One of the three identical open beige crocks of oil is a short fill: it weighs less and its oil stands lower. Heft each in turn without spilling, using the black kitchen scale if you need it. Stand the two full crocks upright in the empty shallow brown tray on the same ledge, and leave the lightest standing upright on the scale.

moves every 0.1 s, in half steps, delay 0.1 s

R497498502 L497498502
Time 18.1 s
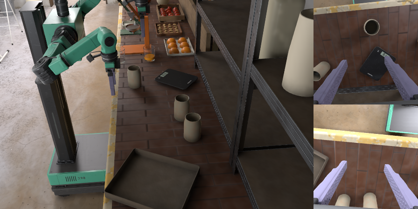C534 R445679546500600500492500600080e378650540 L475652639500600500492500600080e420607687

L494498509500498500500
L488500521500496500500
L481498543500492500500
L473498565500488500500
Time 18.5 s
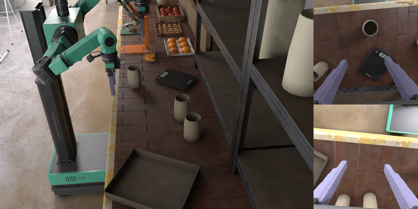C534 R445679546500600500492500600080e378650540 L474652642500600500490500600080e420605690

R498496504 L462498582500484500500e470464587
L455498590500482500500e460466589
L452498592500480500500e456476587
L450498593501480502500
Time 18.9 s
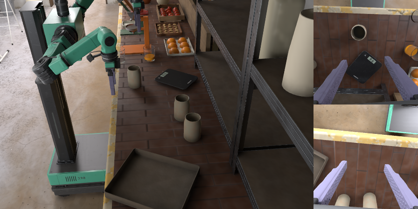C534 R445679547500600500492500600080e378650540 L467652659501600500478500598080e414598708

L452498589501482502500e463504587
L457498581501484502500
L465500566501488502500
L476498546501492502500
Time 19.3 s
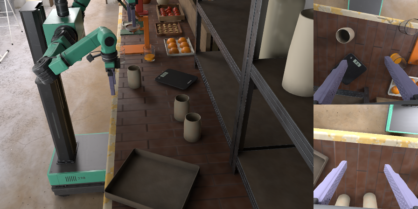C534 R445679547500600500492500600080e378650540 L457652677501600500466501594080e405598727

L486498525501496502500
L492498510
hold
hold
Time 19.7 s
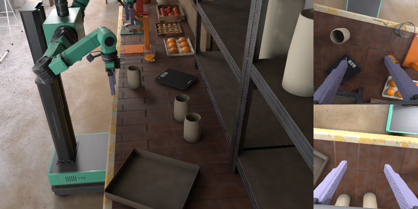C534 R445679546500600500492500600080e378650540 L455652681500600500463500593080e401598732

hold
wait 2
L496498505
hold
hold
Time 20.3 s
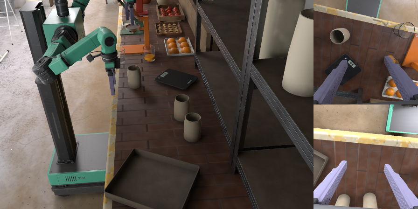C534 R445679546500600500492500600080e378650540 L455652681500600500463500593080e401598732

hold
hold
R501500502499498498500
R508500504499496496500
R516502509500494493500
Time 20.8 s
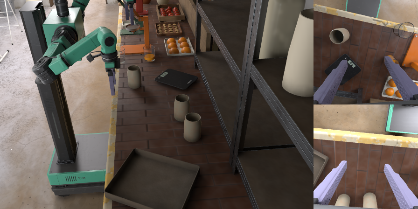C534 R445679546500600500491500600080e378650540 L455652682500600500463500593080e401599732

R526504513498488490500
R536504516496484483500
R545504520495480479500e508510501
R555502523496476476500e513512501
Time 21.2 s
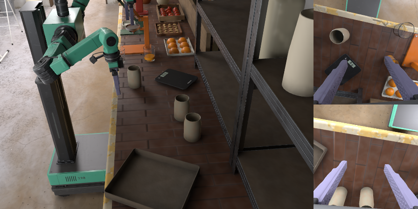C534 R451680549508600499483503599080e379650540 L455652682500600500463500593080e401599732

R563500531495472472500e513508501
R571496538493466469500e513508501
R576490547489460464500e513508501
R581482556486456459500e513506501
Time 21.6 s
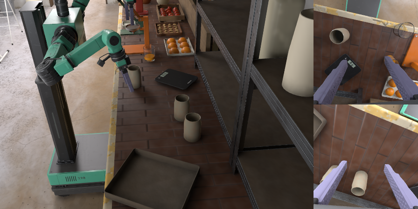C534 R465681555527596498465511593080e381652540 L455652682500600500463500593080e401598732

R581474568484450455500e517510503
R580464580481446452500e519508503
R576454595481440448500e517506503
R569446606477438446500e516504501
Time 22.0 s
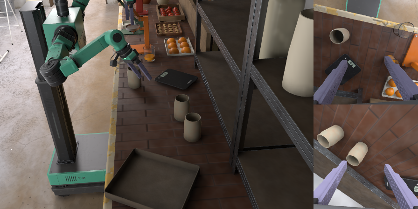C534 R483676568555584502442536573080e385653541 L455652682500600500463500593080e401598732

R563444605473442443500e518500502
R556448598470448443500e518494502
R543456597468450444500e516488501
R527464605465446446500e514486502
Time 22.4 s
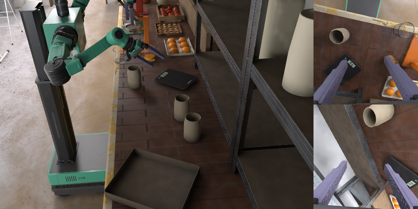C534 R497666589579559517440571536080e389652541 L455652682500600500463500593080e401598732

R508474606462444449500e511486502
R495490591460450453500e507488503
R482514576457454457500e504490502
R469518575457454459500
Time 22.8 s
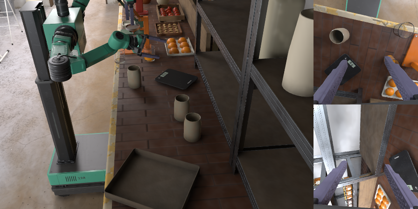C534 R500661610587535535465593493080e392648541 L455652682500600500463500593080e401599732

R458494576459452458500e502488499 L497498500
R451472573463452460500
R446466567465454461500
R442472557466456462500
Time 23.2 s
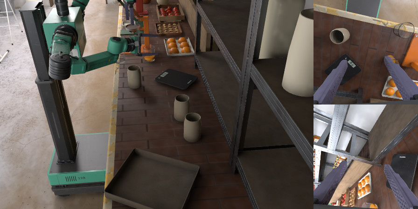C534 R493660625580524555501591458080e392647541 L455652682500600500463500593080e401598733

R440482547465460464500
R439496538464462466500
R439506528463464467500
R437518522461464471500
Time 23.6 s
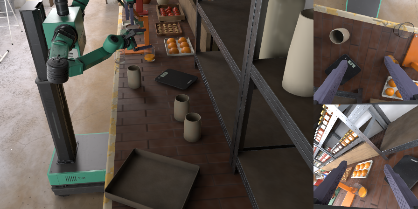C534 R481656636567520571538573443080e389649541 L455652682500600500463500593080e401597733

R434534514457464474500
R440536505459468480500
R447534498460470484500
R452536490460470489500e492512499 Le485576481
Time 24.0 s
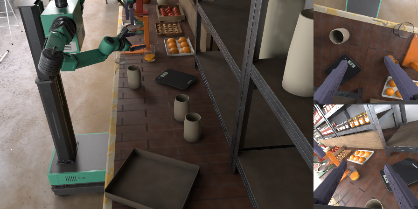C534 R469662639557525578564547439080e384639540 L455652682500600500463500593080e403589735

R454542486459472494500e489530498 Le480592478
R461560476453478496500e486528498 Le468570464
R470552475463484492500e486512498 Le465542461
R468530486476484490500e489498498 Le474534469
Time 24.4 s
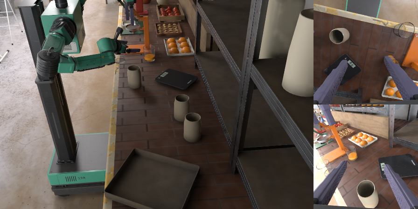C534 R460671637545541579579524443080e381643540 L455652682500600500463500593080e404594736

R471528486479484490500e489484498 Le482526478
R476528487480486492500e491478497 Le486524480
R479528488484488494500e491480497 Le486524480
R482524488487490495500e492482496 Le486524483
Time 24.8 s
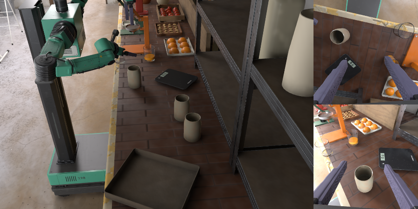C534 R455677634539552576586509450080e378647540 L455652682500600500463500593080e403595735

R484520491488492496500e495482496 Le486522483
R487516492491494497500e498484497 Le485524481
R488512494492496496500e493562507 Le489508488
R492508496e499608516 Le490520485
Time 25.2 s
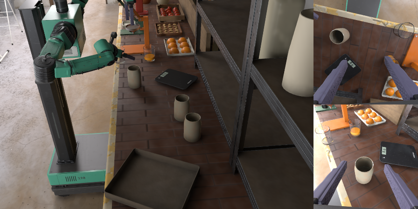C534 R452682632536558574589502455080e376649541 L455652682500600500463500593080e402596734

R496500501499498498500e506422491
Re507366483
R497498502e503520508
hold
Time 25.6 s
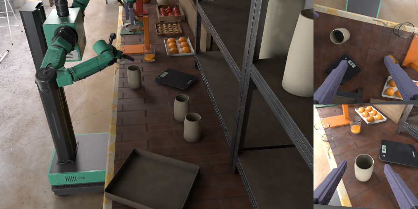C534 R451683631536558573589500455080e376663542 L455651681500600500463500593080e401598732

hold
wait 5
R497498502
hold
hold
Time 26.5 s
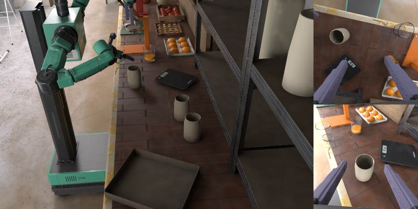C534 R451683631536558573590500456080e376666543 L455652682500600500463500593080e401598732

hold
R500506507
R503516515
R509530523
R513542530
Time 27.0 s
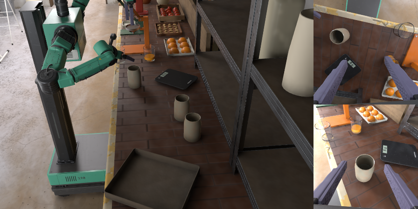C534 R451685633536558573590500456080e377665543 L455652682500600500463500593080e401598732

R514548534
R514548537
R515548536
R517548532e599390519
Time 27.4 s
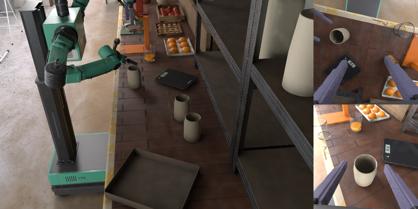C534 R455695640535558573590500456080e388654541 L455652682500600500463500593080e401598732

R518550529497502500500e589436530
R516548533
R512536528
R507524520
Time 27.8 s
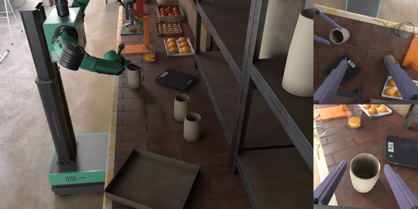C534 R459706647535560572590500456080e407638546 L455652682500600500463500593080e401598732

hold
R498502504
hold
hold
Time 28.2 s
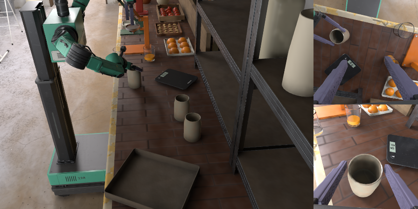C534 R460709649536559572590500456080e412639548 L455652682500600500463500593080e401598732

R498498501500500500460
R498498501500500500460
R497498500500500500460
R497498500500500500490
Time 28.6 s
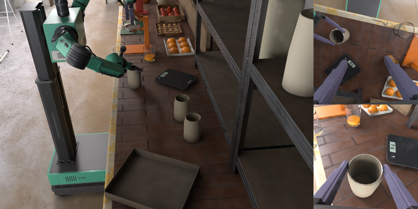C534 R460709649536559572590500456073e412639548 L455652682500600500463500593080e401598732

R497496500499500498490
R497490500499500498490
R498480501
R498464501
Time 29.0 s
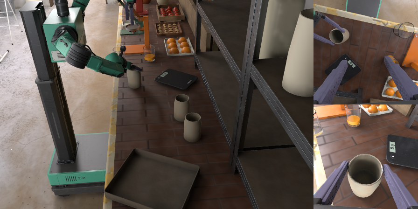C534 R460708649536559572590500456073e412638548 L455652682500600500463500593080e401598732

R497452502
R497444502
R497446502
R497458502
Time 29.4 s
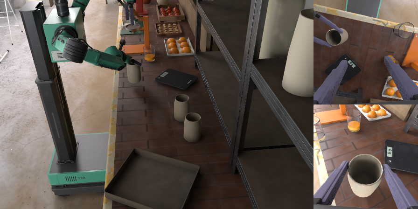C534 R460698649536560572590500456073e409632548 L455652682500600500463500593080e401598732

R498472501
hold
R497494500
hold
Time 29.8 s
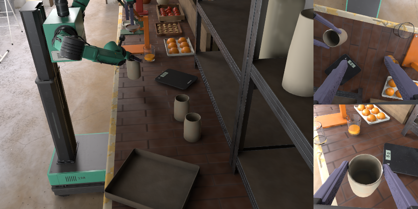C534 R460694649536559572590500456073e407629548 L455652682500600500463500593080e401598732

hold
hold
R498506501
R498518501
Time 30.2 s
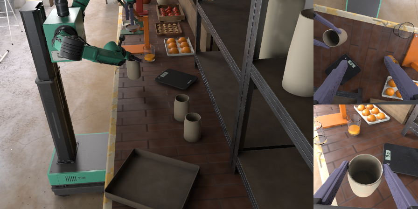C534 R460694649536559572590500456073e407629548 L455652682500600500463500593080e401598732

R497536500
R497548500
R497552500
R496546501
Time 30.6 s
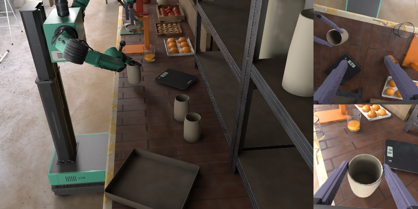C534 R460703649536559572590499456073e410633548 L455652682500600500463500593080e401598732

R497532500
R497516500
R497504500
R496502501500500500500
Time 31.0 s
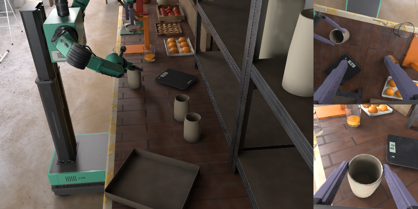C534 R460709649536559572590500456073e412639548 L455652682500600500463500593080e401598732

hold
hold
R498498501500500500500
hold
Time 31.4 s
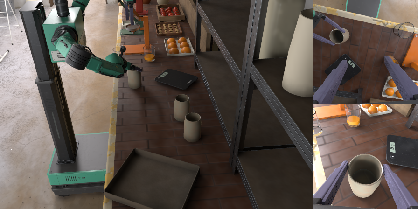C534 R460709649536559573590500456073e412639548 L455652682500600500463500593080e401598732

hold
hold
hold
hold
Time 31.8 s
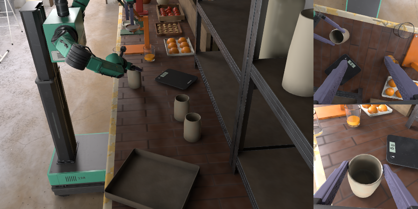C534 R460709649536559573590500456073e411639548 L455652682500600500463500593080e401598732

hold
hold
R497496500500500500510
R498498501
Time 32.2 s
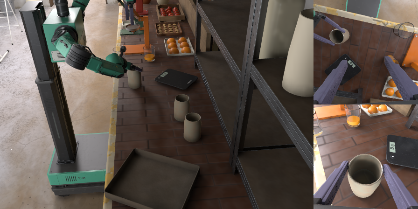C534 R460709649536559573590500456073e411639548 L455652682500600500463500593080e401598732

hold
R496492498
R493480493
R490460485
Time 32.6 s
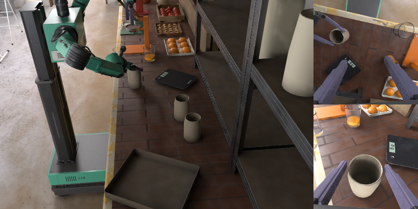C534 R460708649536559573590500456080e411639548 L455652682500600500463500593080e401598732

R487436475
R495434465500504500500
R509450457500508500500e430546473
R522466448500510500500e426610481
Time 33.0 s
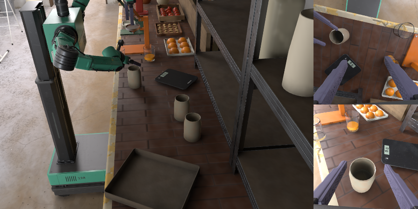C534 R459696642538558572589500454080e400638543 L455652682500600500463500593080e401598732

R543484429498518501500e430638498
R559496410498524501500
R565502401498528501500
R565502401498528501500
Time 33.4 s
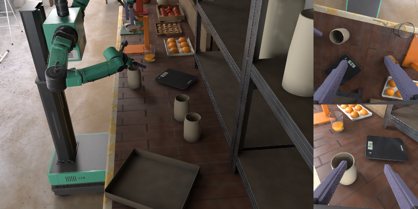C534 R469693627547558566582500442080e386661542 L455652682500600500463500593080e401598732

R565500401497528500500
R565500401497528500500
R565500401500528500500
R565500401500528500500
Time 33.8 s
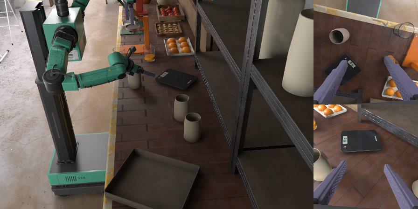C534 R483693606559559556569500427080e382666543 L455652682500600500463500593080e401598732

R565500401497528500500
R565498401497528500500
R563498402499528498500
R562500403499528498500e530462494
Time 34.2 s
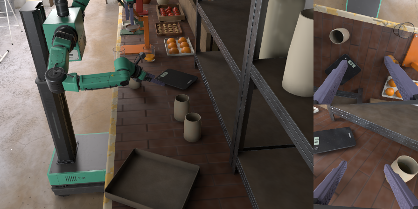C534 R497693585568559543554500416080e386663543 L455652682500600500463500593080e401598732

R560498407499528498500e533458494
R554496413497526500500e533472499
R540498435497518500500e525498504
R525496458499512498500e518506505
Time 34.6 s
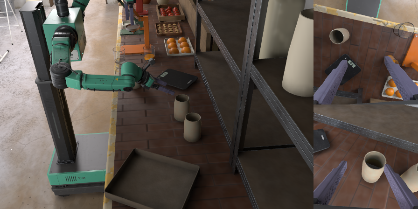C534 R510694567575559530538500407080e392657542 L455652682500600500463500593080e401599732

R509498482
hold
hold
hold
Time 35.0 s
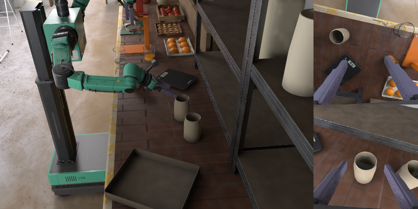C534 R512694563576559528535500406080e394658543 L455652682500600500463500593080e401599732

R501504502
R508512504
R517522507
R527530511
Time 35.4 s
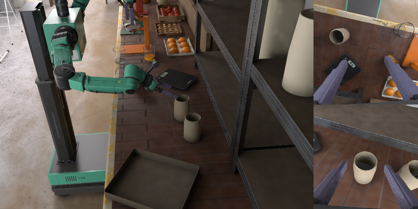C534 R514696563576559528534500406080e395660543 L455652682500600500463500593080e401599732

R532534514500502500500
R532536514
R531536513
R528534512
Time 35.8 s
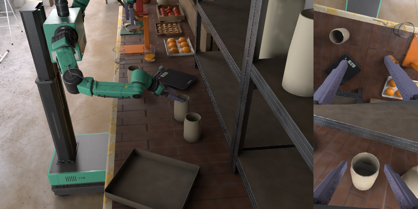C534 R521704566576559527534500406080e402668548 L455652682500600500463500593080e401599732

R521524510
R513514508
R505506504
hold
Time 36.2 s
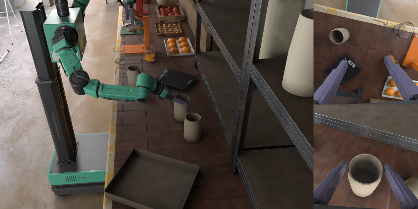C534 R525709567576559527534500406080e407672552 L455652682500600500463500593080e401599732

hold
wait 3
R497496500
hold
hold
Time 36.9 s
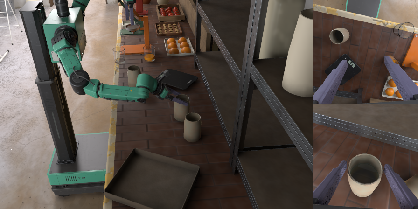C534 R525709567576559527534500406080e407673553 L455652682500600500463500593080e401599732

hold
R497498502500500500460
R497498502500500500460
R498498501500500500460
R498498501500500500460
R498498501500500500490
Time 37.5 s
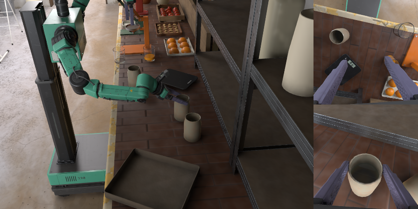C534 R525709567576559527534500406071e407673553 L455652682500600500463500593080e401599732

R498498501500500500490
R498494501500500500490
R498486501
R500472503
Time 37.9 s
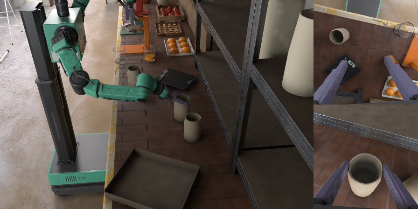C534 R525709567576559527534500406071e407672553 L455652682500600500463500593080e401599732

R500452503
R497440502
R494438502
R495446503
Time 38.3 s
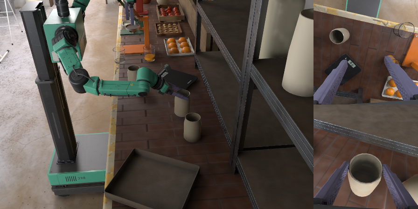C534 R526700567576560527534500406070e408669551 L455652681500600500463500593080e401599732

R497460502
R498478501
hold
hold
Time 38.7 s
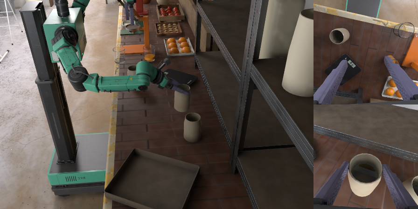C534 R526694567576559527534500406070e408666550 L455652681500600500463500593080e401599732

hold
hold
hold
hold
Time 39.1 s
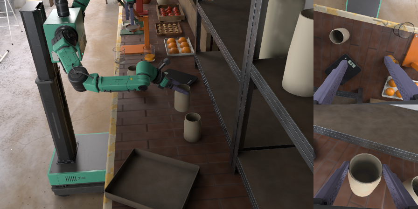C534 R526694567576559527534500406070e408666550 L455652681500600500463500593080e401599732

hold
R495494503
hold
hold
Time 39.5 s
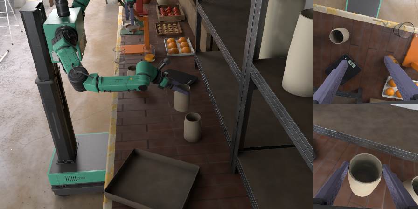C534 R525694567576559527534500406070e408666550 L455652681500600500463500593080e401599732

hold
R497504502
R497516502
R497532502
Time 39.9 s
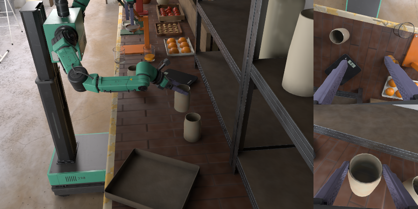C534 R525695567576559527534500406070e408667550 L455652682500600500463500593080e401599732

R497546502
R495550503
R494542502
R496528501
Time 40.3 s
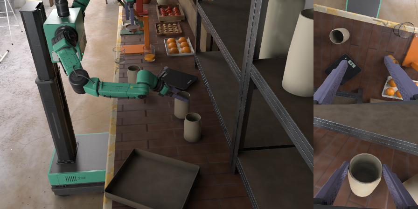C534 R526706567576559527534500406070e407670551 L455652681500600500463500593080e401599732

R497514502
hold
R495502503
R497502502
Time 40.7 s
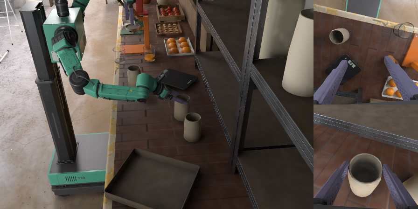C534 R525708567577558527534499406070e407672552 L455652682500600500463500593080e401599732

hold
R498496501500500500500
hold
hold
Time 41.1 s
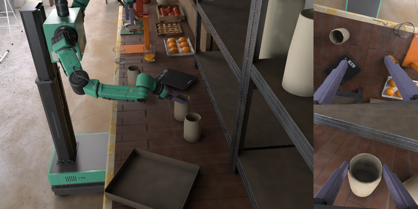C534 R525709567577558527534499406070e407672552 L455652682500600500463500593080e401599732

hold
R497496502
hold
hold
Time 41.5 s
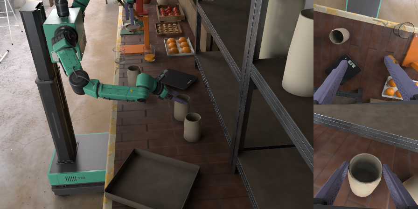C534 R525708567577558527534499406070e407672552 L455652682500600500463500593080e401599732

hold
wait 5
R497496502500500500510
hold
hold
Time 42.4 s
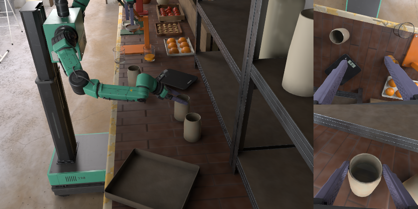C534 R525708567577559527534499406070e407672552 L455652682500600500463500593080e401599732

hold
R496496501
R492488499501500502500
R486470498
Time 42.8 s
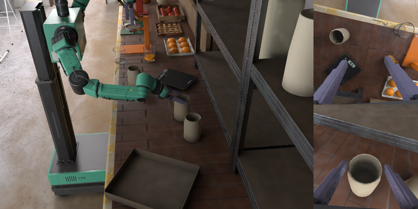C534 R525708567577558527534499406080e407672552 L455652682500600500463500593080e401599732

R478444493
R475434486499504498500
R479440473500514497500
R486458463502524496500
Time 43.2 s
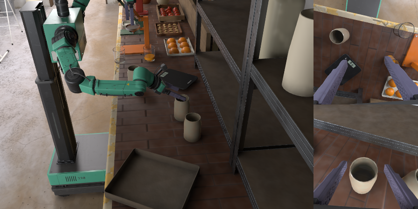C534 R522699565577559526532500405080e403666548 L455652682500600500463500593080e401599732

R496478456501532494500
R502494454501534494500
R505498455501534494500
R502498454501534494500
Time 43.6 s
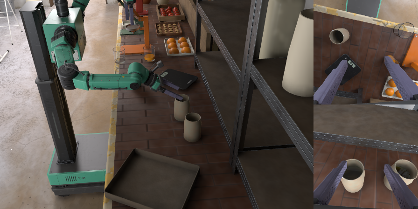C534 R521693556583556509511500401080e399660544 L455652682500600500463500593080e401599732

R500498454498534494500
R500496454498534494500
R501498453498536494500
R501498453498536494500
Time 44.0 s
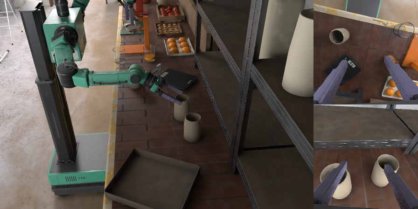C534 R522693546585552488487500401080e399658544 L455652682500600500463500593080e401599732

R501498453498536494500
R500498458498532494500
R499496467498526497500
R497496478499518498500
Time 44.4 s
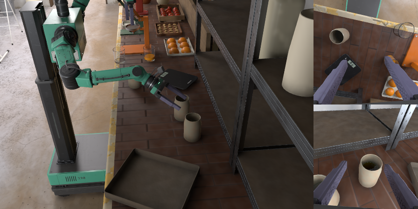C534 R522694536581548467463500407080e402661545 L455652682500600500463500593080e401599732

R496498491499508498500
hold
R497496502
hold
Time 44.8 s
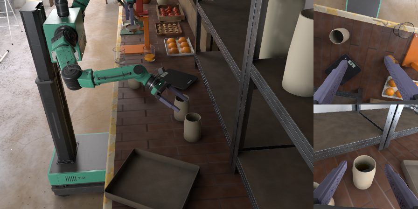C534 R522694533579547461456500410080e403662546 L455652682500600500463500593080e401599732

R500500503
R504506499
R511514495
R520524491
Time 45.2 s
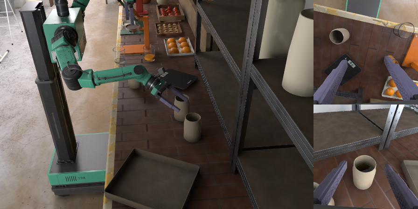C534 R523694533579547461455500410080e403663546 L455652682500600500463500593080e401599732

R527532486
R530536487
R530536487
R528534488
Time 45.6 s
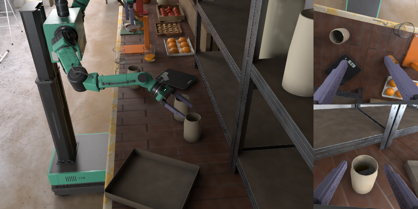C534 R529701530579547461456500410080e408667551 L455652682500600500463500593080e401599732

R522528490
R514520492
R508510497
R503502500
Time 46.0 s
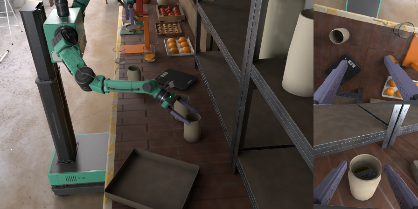C534 R534708527579547461456500410080e414670556 L455652682500600500463500593080e401599732

hold
hold
R497498502500500500460
R498498501500500500460
R497498500500500500460
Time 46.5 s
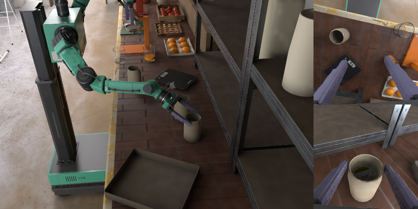C534 R535709527579547461456500410080e415670556 L455652682500600500463500593080e401599732

R497496502500500500490
R497496502500500500490
R498490501500500500490
R498480501
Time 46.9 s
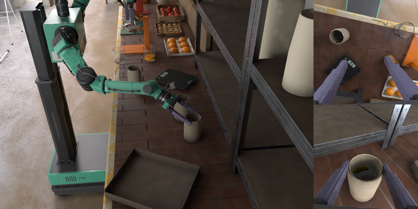C534 R535709527579547461456500410069e415670556 L455652682500600500463500593080e401599732

R497462502
R497444502
R495436503
R495440503
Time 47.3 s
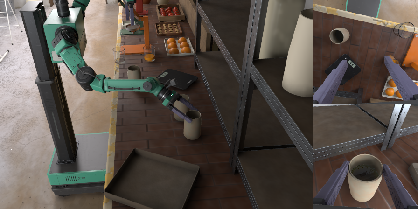C534 R535703527579548461456500410069e415668555 L455652681500600500463500593080e401599732

R497454502
R500468503
R498480501
R497490502
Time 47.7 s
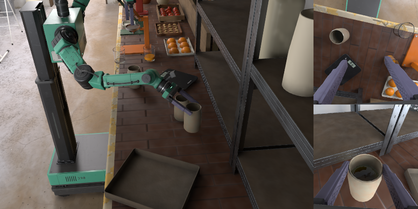C534 R535694527579548461456500410069e414666554 L455652681500600500463500593080e401599732

hold
hold
hold
R489494495499502498500
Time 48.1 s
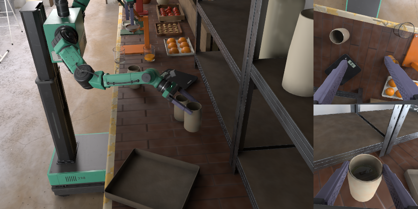C534 R535694527579547461456500410069e414666554 L455652681500600500463500593080e401599732

R480494485499506498500
R463494467499508498500
R450496452500512500500
R433496435500516500500
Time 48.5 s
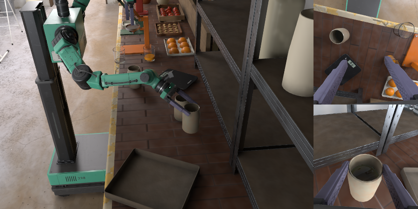C534 R531694523578547458453500412069e411665551 L455652682500600500463500593080e401599733

R424496426499518498500
R420496420499520498500
R418496418500520500500
R418496418498520501500
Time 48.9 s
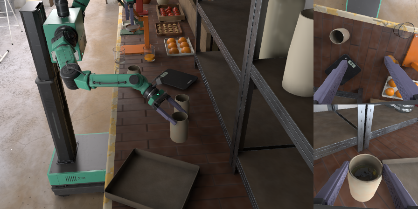C534 R516694507572547449442500419069e401659545 L455652681500600500463500593080e401599733

R418496421497520500500
R418496421499520498500
R417496419500522500500
R417494419498522501500
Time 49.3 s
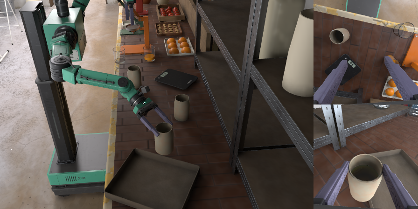C534 R500695490564547439431501427069e393646541 L455652681500600500463500593080e401599733

R417494419498520501500
R416496422498520501500
R417496423498520501500
R429496433497518500500
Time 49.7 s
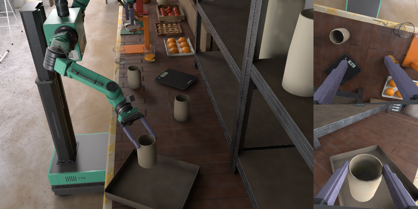C534 R483695472554547431421500438069e390636541 L455652681500600500463500593080e401599733

R441494446499516498500
R458494464500510500500
R473494479498506501500
R485494493
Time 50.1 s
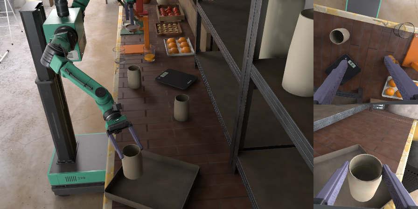C534 R471696459547547425415501447069e389634541 L455652681500600500463500593080e401599733

R493494500
hold
hold
R498502504
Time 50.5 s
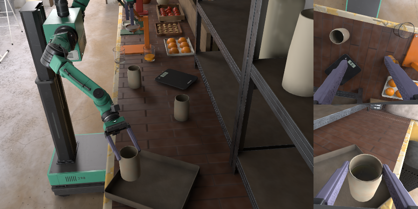C534 R469696458545547424414500448069e389634541 L455652681500600500463500593080e401599733

R498512504
R498526504
R498538504
R498538504
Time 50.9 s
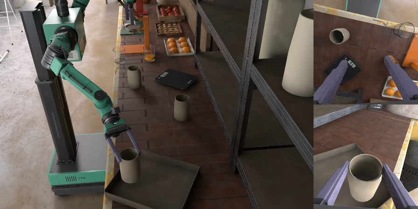C534 R469699458545547424414500448069e390637541 L455652681500600500463500593080e401599733

R495532503
R496520505
R496510505
R496500505
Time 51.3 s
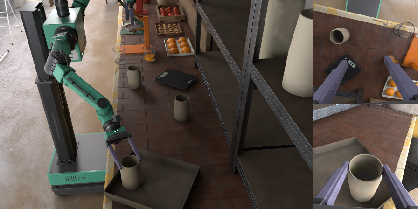C534 R469708458546547424414500448069e391643541 L455652681500600500463500593080e401599733

hold
hold
R497500502
hold
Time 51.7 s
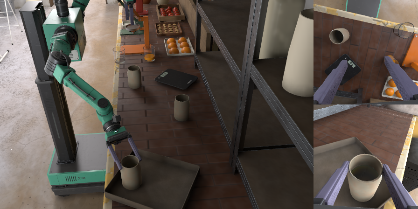C534 R469708458546547424414500448069e391643541 L455652682500600500463500593080e401599733

hold
R497496502
hold
hold
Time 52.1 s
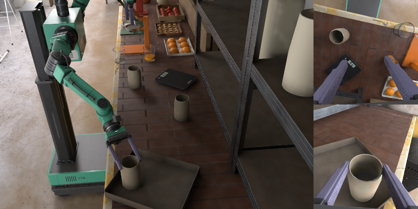C534 R469708458546547424414500448069e391644541 L455652682500600500463500593080e401599732

hold
hold
hold
hold
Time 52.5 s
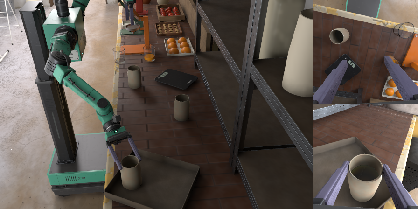C534 R469708458546547424414500448069e391643541 L455652682500600500463500593080e401599732

hold
R497494502500500500511
R497496502
hold
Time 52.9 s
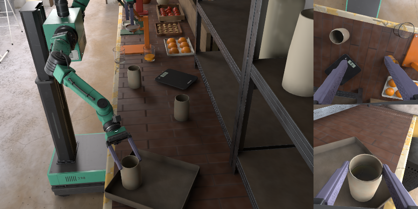C534 R469708458545547424414500448069e391643541 L455652681500600500463500593080e401599732

hold
hold
R496492505
R494480509
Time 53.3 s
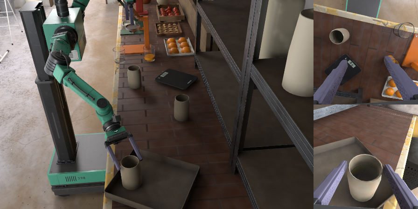C534 R469708458545547424414500448080e391643541 L455652682500600500463500593080e401599732

R490458517
R486436525
R491432540500498500500
R503442557503492500500
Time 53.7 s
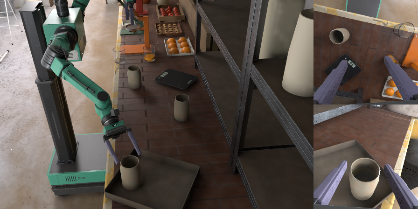C534 R468700461546547424414500448080e389634541 L455652681500600500463500593080e401599732

R517464573503488500500
R533486589504482502500
R543498600502480503500
R545500603502478503500
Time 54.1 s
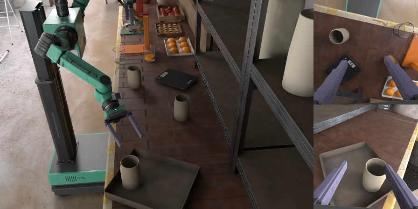C534 R471692475551548429419500441080e385624544 L455652682500600500463500593080e401599732

R546500604504478502500
R543498604504478502500e504496502
R543500604504478502500e508498501
R543500604502478503500
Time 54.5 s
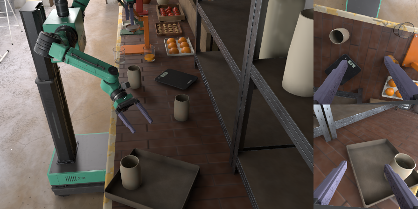C534 R481692497561551439429500429080e384623544 L455652682500600500463500593080e401599732

R543500604502478503500
R542500602502478503500
R542500602504478502500
R543500604503478500500
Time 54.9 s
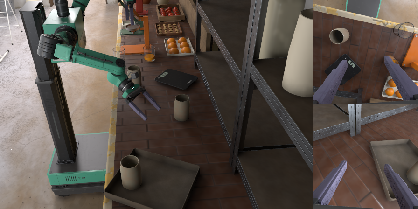C534 R491693519568554450441499419080e387625543 L455652682500600500463500593080e401599732

R542500605501478502500
R542500605502476503500
R540500603502478503500
R542498602502478503500
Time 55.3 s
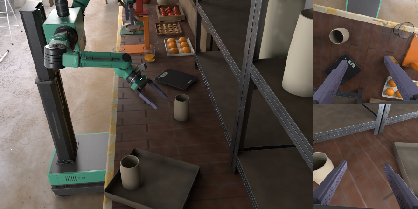C534 R500693541574556463455499411080e391637541 L455652682500600500463500593080e401599732

R540498599501478502500
R538500596501480502500
R529498580501484502500
R520498557500488500500
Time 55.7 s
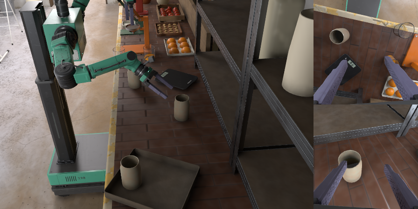C534 R509694562577558475469499405080e398661544 L455652681500600500463500593080e401599732

R509498530
R501498512502498499500
R498498501502498499500
R497498500
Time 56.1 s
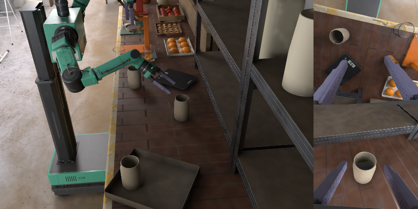C534 R512694570578559479474500403080e402666547 L455652682500600500463500593080e401599732

hold
hold
R504504499
R510512498
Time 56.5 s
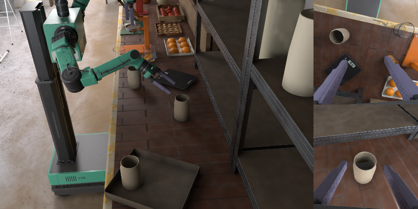C534 R512694570578559480475500403080e402666547 L455652682500600500463500593080e401599732

R518522495
R525530494
R530534494
R531536493
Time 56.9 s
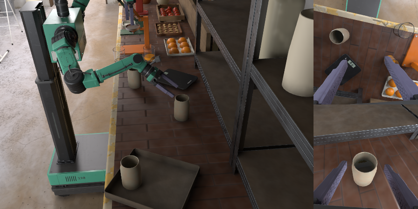C534 R516699568578559480475500403080e404669549 L455652682500600500463500593080e401599732

R531536493
R529532492
R521524495
R512514496
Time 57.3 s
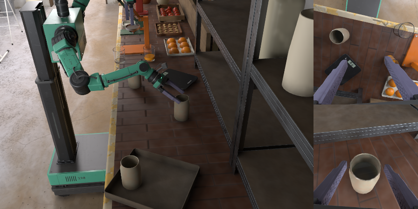C534 R524707567578559480475500403080e408674554 L455652682500600500463500593080e401599732

R504504499
hold
hold
hold
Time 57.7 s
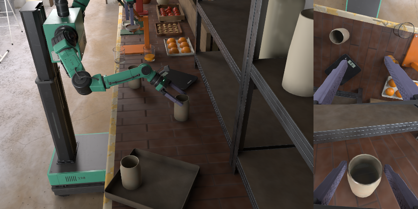C534 R526709566578559480475500403080e409675555 L455652682500600500463500593080e401599732

R498498501500500500460
R498498501500500500460
R498498501500500500460
R497498500500500500490
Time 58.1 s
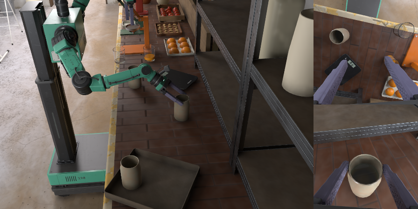C534 R526709566578559480475500403073e410675555 L455652682500600500463500593080e401599732

R497494500500500500490
R497484500500500500490
R497464500
R496438498499502498500
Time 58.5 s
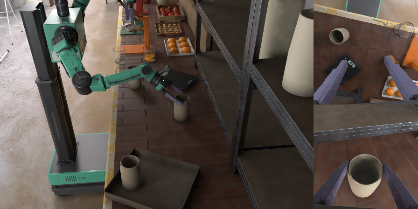C534 R526708566578559480475500403073e410675555 L455652682500600500463500593080e401599732

R492428489499504498500
R488432472500506497500
R482450447500510497500
R475472422499514498500
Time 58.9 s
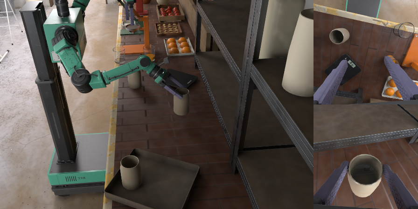C534 R525696563577559478472500404073e410671553 L455652682500600500463500593080e401599732

R469488407499516498500
R466496399500518500500
R466498395498520501500
R466498395497520500500
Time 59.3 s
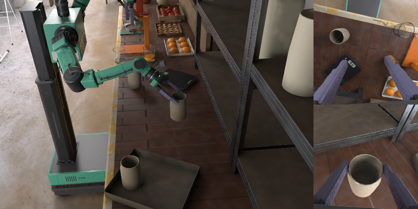C534 R519693543575559470462501408073e403665547 L455652681500600500463500593080e401599732

R464498396499520498500
R464498396500520500500
R464496396498520501500
R464498396497520500500
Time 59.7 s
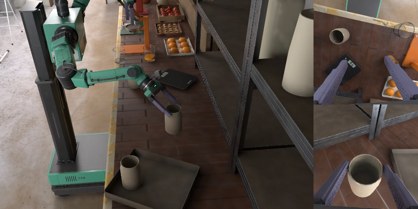C534 R513694520569559459449500414073e398659544 L455652681500600500463500593080e401599733

R462498397499520498500
R462498397500520500500
R462496397498520501500
R463496399497520500500
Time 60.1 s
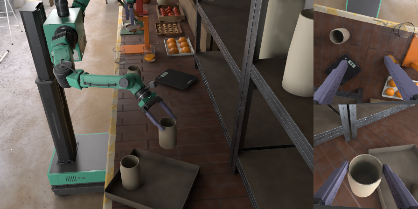C534 R506695497563559449437500422073e397657543 L455652681500600500463500593080e401599733

R468496408499520498500
R471496423499516498500
R477496443500512500500
R485496464500508500500
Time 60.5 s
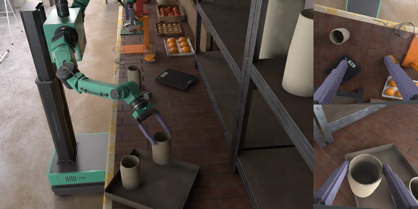C534 R499696477555559441427500431073e401659544 L455652681500600500463500593080e401599733

R491496484
hold
R496492505
hold
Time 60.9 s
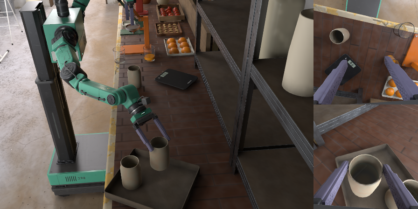C534 R497696471553559439425500434073e403659546 L455652681500600500463500593080e401599733

hold
hold
hold
R496492505
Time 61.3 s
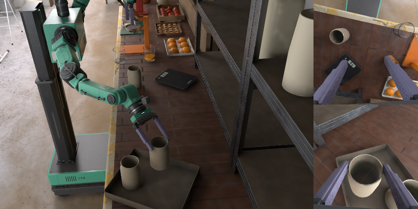C534 R497696471553559439425500434073e403659546 L455652681500600500463500593080e401599733

hold
hold
hold
R495502503
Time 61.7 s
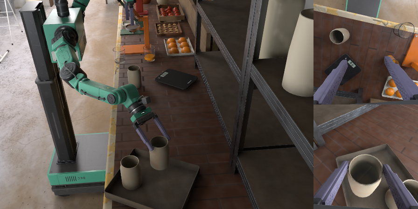C534 R498696471553559439425500434073e403659546 L455652681500600500463500593080e401599733

R495510503
R496526505
R498536504
R498538504
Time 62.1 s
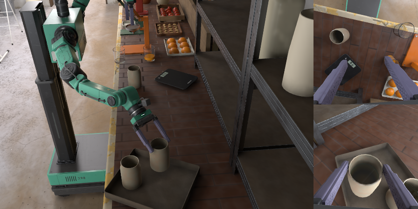C534 R497699471553559439425500434073e403660546 L455652681500600500463500593080e401599733

R496530505
R495518503
R495508503
R495500503
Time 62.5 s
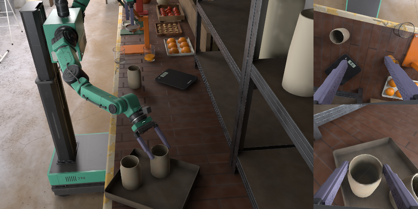C534 R498707471553559439425500434073e405663547 L455652681500600500463500593080e401599733

hold
hold
hold
R497500502500500500510
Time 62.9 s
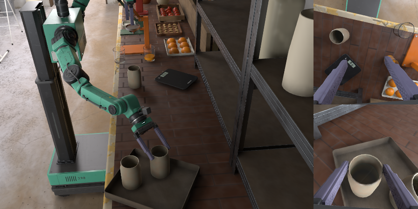C534 R497708471553559439425500434073e405663547 L455652682500600500463500593080e401599733

hold
hold
R498498504
R496488505
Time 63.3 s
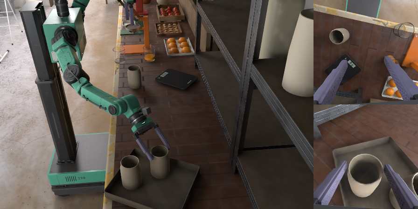C534 R497708471553559439425500434080e405663548 L455652682500600500463500593080e401599732

R491474509
R485454513
R479432522
R475428534500494500500
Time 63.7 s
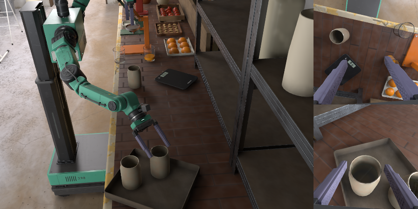C534 R496703473553559439425500434080e402661545 L455652681500600500463500593080e401599732

R480444555500486500500
R485464574501478502500e467362491
R485484594502470503500
R474494599504468502500
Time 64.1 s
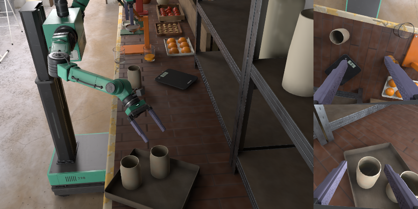C534 R493692483558559444431499427080e392640541 L454652681500600500463500593080e401599732

R471502608504464502500
R472502610504462502500
R473500612504462502500 L496498501
R476500612502462503500
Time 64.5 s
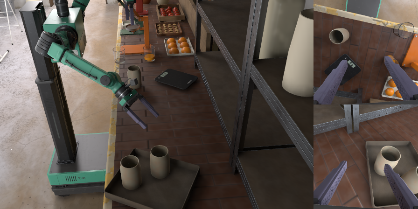C534 R488692505569560461452499413080e384622544 L455652682500600500463500593080e401599732

R477500614502460503500
R478500615501460502500
R478498615501460502500
R476498616501460502500
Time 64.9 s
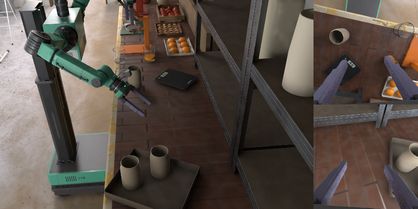C534 R483693528576562482477500403080e373622545 L455652682500600500463500593080e401599732

R476498616501460502500
R475498615500460503500
R475498615500460503500
R474498613501460502500
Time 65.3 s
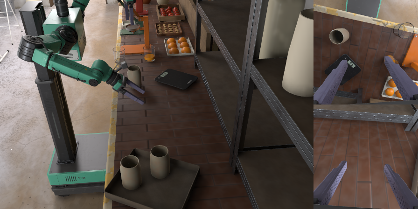C534 R477693552577564504505500400080e365627545 L455652682500600500463500593080e401599732

R474500613501460502500
R474498613500460503500
R471498613500460503500
R471500613500460503500
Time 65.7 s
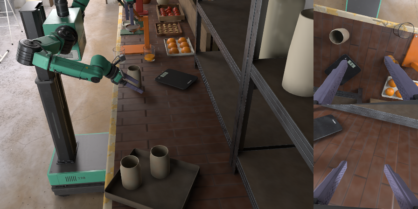C534 R472693575571566525533500406080e363631544 L455652682500600500463500593080e401599732

R470500611498462501500
R470498611498462501500e534518489
R469498609500462503500e539524485
R469498609500462503500
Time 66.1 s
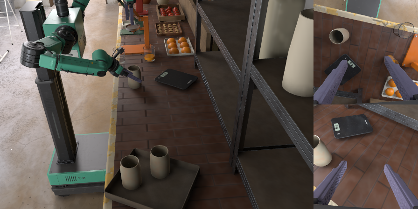C534 R466693599561567543558499419080e367634542 L455652682500600500463500593080e401599732

R468500608500462503500
R468500608498462501500
R468500605498462501500
R470498597498466501500
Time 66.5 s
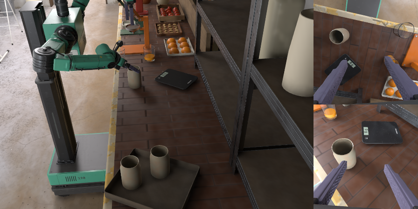C534 R459694622545569557578500438080e380639540 L455652682500600500463500593080e401598732

R477498572498474501500
R484498547500484500500
R492498523500492500500
hold
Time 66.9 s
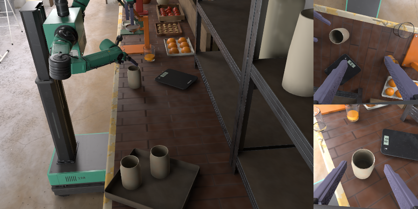C534 R455694638533570564589500454080e393647541 L455652682500600500463500593080e401598732

L497498500
hold
hold
hold
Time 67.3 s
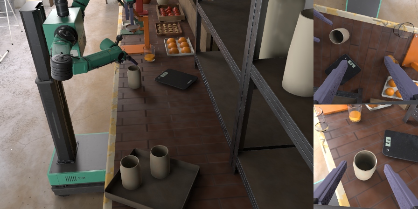C534 R455694638532570564590500456080e394647541 L455652682500600500463500593080e401598732

R498500501
R499502498
hold
hold
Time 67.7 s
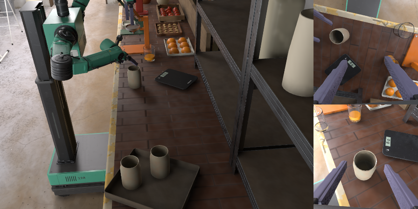C534 R455694638532570564590500456080e394647541 L455652682500600500463500593080e401598732

hold
R500508507
R503518515
R510530525
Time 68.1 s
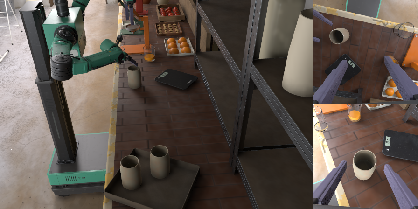C534 R455695639532570564590500456080e395648541 L455652682500600500463500593080e401598732

R515542531
R515546536
R514544534500500500500
R509534528
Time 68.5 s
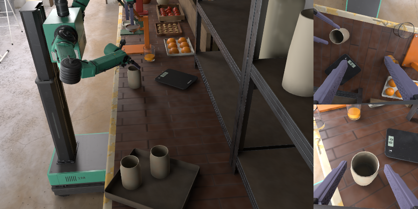C534 R458703645532570564590500456080e403654545 L455652682500600500463500593080e401598732

R505522518
R501510509
hold
hold
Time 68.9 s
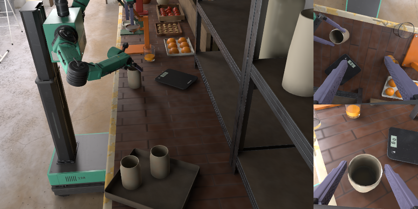C534 R460709649532570564590500456080e408658547 L455652682500600500463500593080e401598732

hold
R498498501500500500460
R498498501500500500460
R498498501500500500460
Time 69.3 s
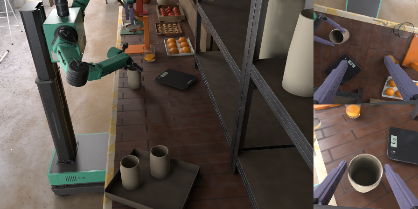C534 R460709649532570564590500456073e408658547 L455652682500600500463500593080e401598732

R498498501500500500490
R498494501500500500490
R498484501500500500490
R498466501
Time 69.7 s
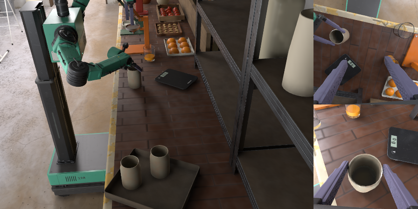C534 R460709649532570564590500456073e408658547 L455652682500600500463500593080e401598732

R501448502502500499500
R511438502502504499500
R527438503502510499500
R549450507500516500500
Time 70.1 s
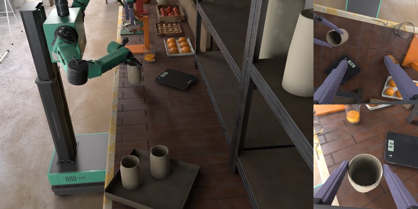C534 R461700649532570564589501455073e408656547 L455652682500600500463500593080e401598732

R571470511499524498500e548498527
R590484513500530497500e553502534
R600492513502534499500
R601496512500534500500
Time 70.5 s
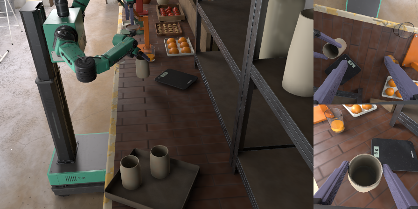C534 R476693651542570558581500441073e417656553 L455652682500600500463500593080e401599732

R604496513500536497500
R604496513500536497500
R601498512500536500500
R600500511500536500500
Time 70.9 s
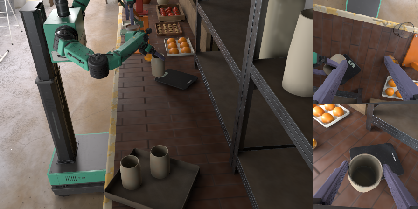C534 R499693654555570545563500422073e429658564 L455652682500600500463500593080e401599732

R600504511500534497500
R589510509500530497500
R571518507499526498500
R544520504499518498500
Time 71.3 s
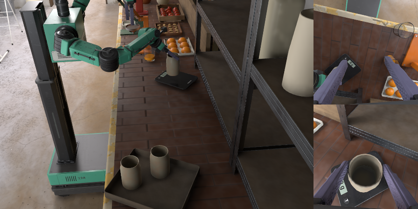C534 R520695656564570531542501409073e438658580 L455652682500600500463500593080e401599732

R520518501500508497500
R504512499
R498504497
hold
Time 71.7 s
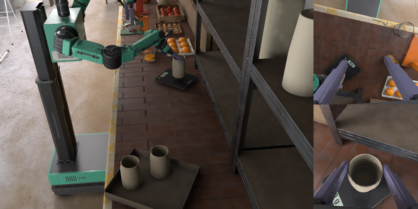C534 R526699657567570525535500406073e440659586 L455652682500600500463500593080e401599732

hold
hold
hold
R497496500
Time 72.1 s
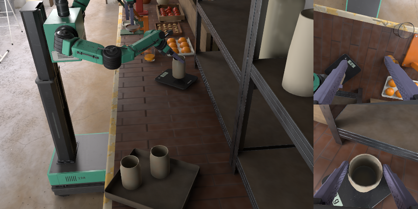C534 R526699657567570525535500406073e440659586 L455652682500600500463500593080e401599732

hold
R496494498
hold
hold
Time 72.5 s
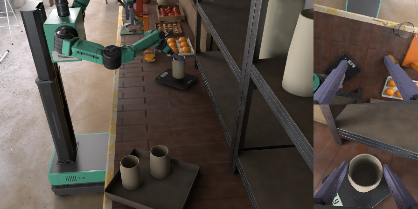C534 R526699657567570525535500406073e440659586 L455652682500600500463500593080e401599732

hold
R497502500
R497510500
R496520501
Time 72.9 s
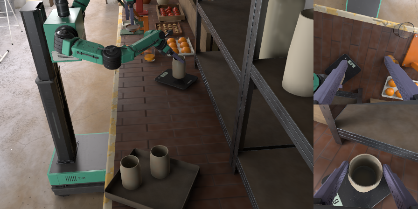C534 R526699657567570525535500406073e440659586 L455652682500600500463500593080e401599732

R496522501
R496518501
R497510500
R497504500
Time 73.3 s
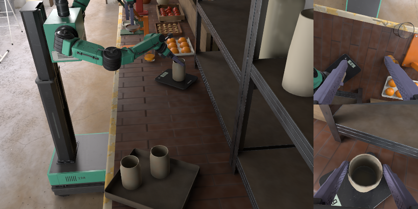C534 R526704657567570525535500406073e439661586 L455652682500600500463500593080e401599732

R496502498
hold
hold
R497498500500500500500
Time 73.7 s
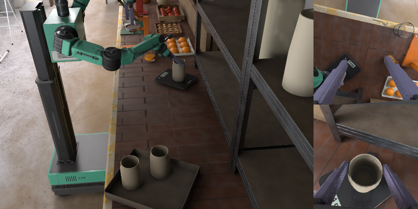C534 R526704657568569526535500406073e439661586 L455652682500600500463500593080e401599732

hold
hold
hold
R497496500
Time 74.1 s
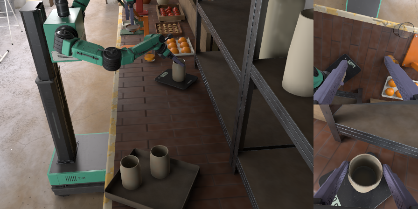C534 R526704657568569526535500406073e439661586 L455652682500600500463500593080e401599732

hold
hold
hold
R497496500500500500510
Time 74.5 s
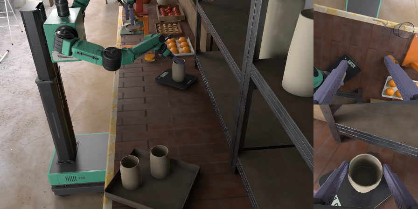C534 R526705657567569526535500406073e439661586 L455652682500600500463500593080e401599732

R497498500
hold
R493492497
R489482495
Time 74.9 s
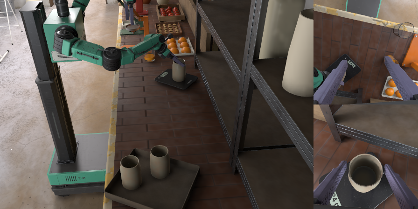C534 R526704657567569526535500406080e439661586 L455652682500600500463500593080e401599732

R483460493
R473436489
R458420485
R447416483
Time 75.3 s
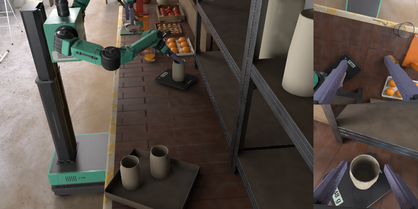C534 R523697655568569525535500406080e439658582 L455652682500600500463500593080e401599732

R439422479
R434430475
R441444478
R458462485
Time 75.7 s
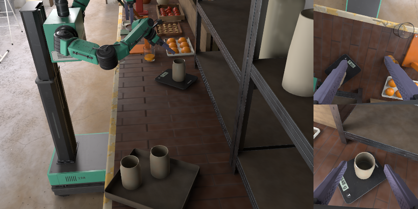C534 R511680651568569526535500406080e436653573 L455652682500600500463500593080e401599732

R477480494
R492492499
hold
hold
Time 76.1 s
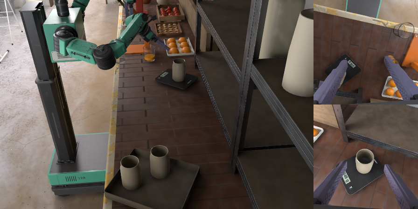C534 R505675649568569526535500406080e435651570 L455652682500600500463500593080e401599732

R496498501
hold
R497498500
hold
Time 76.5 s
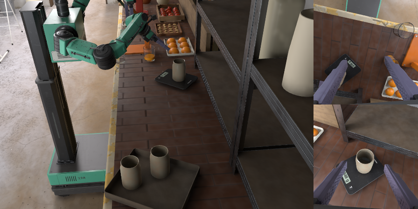C534 R505675649567569526535500406080e435651570 L455652682500600500463500593080e401599732

hold
hold
hold
hold
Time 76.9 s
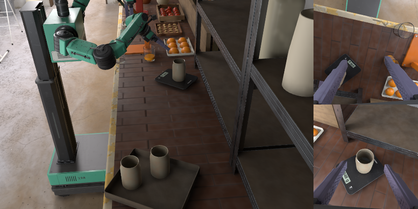C534 R505675649567569525535500406080e435651570 L455652682500600500463500593080e401599732

hold
hold
hold
hold
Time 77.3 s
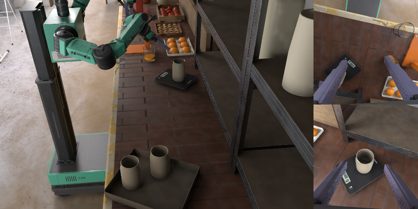C534 R505675649567569525535500406080e435651570 L455652682500600500463500593080e401599732

done
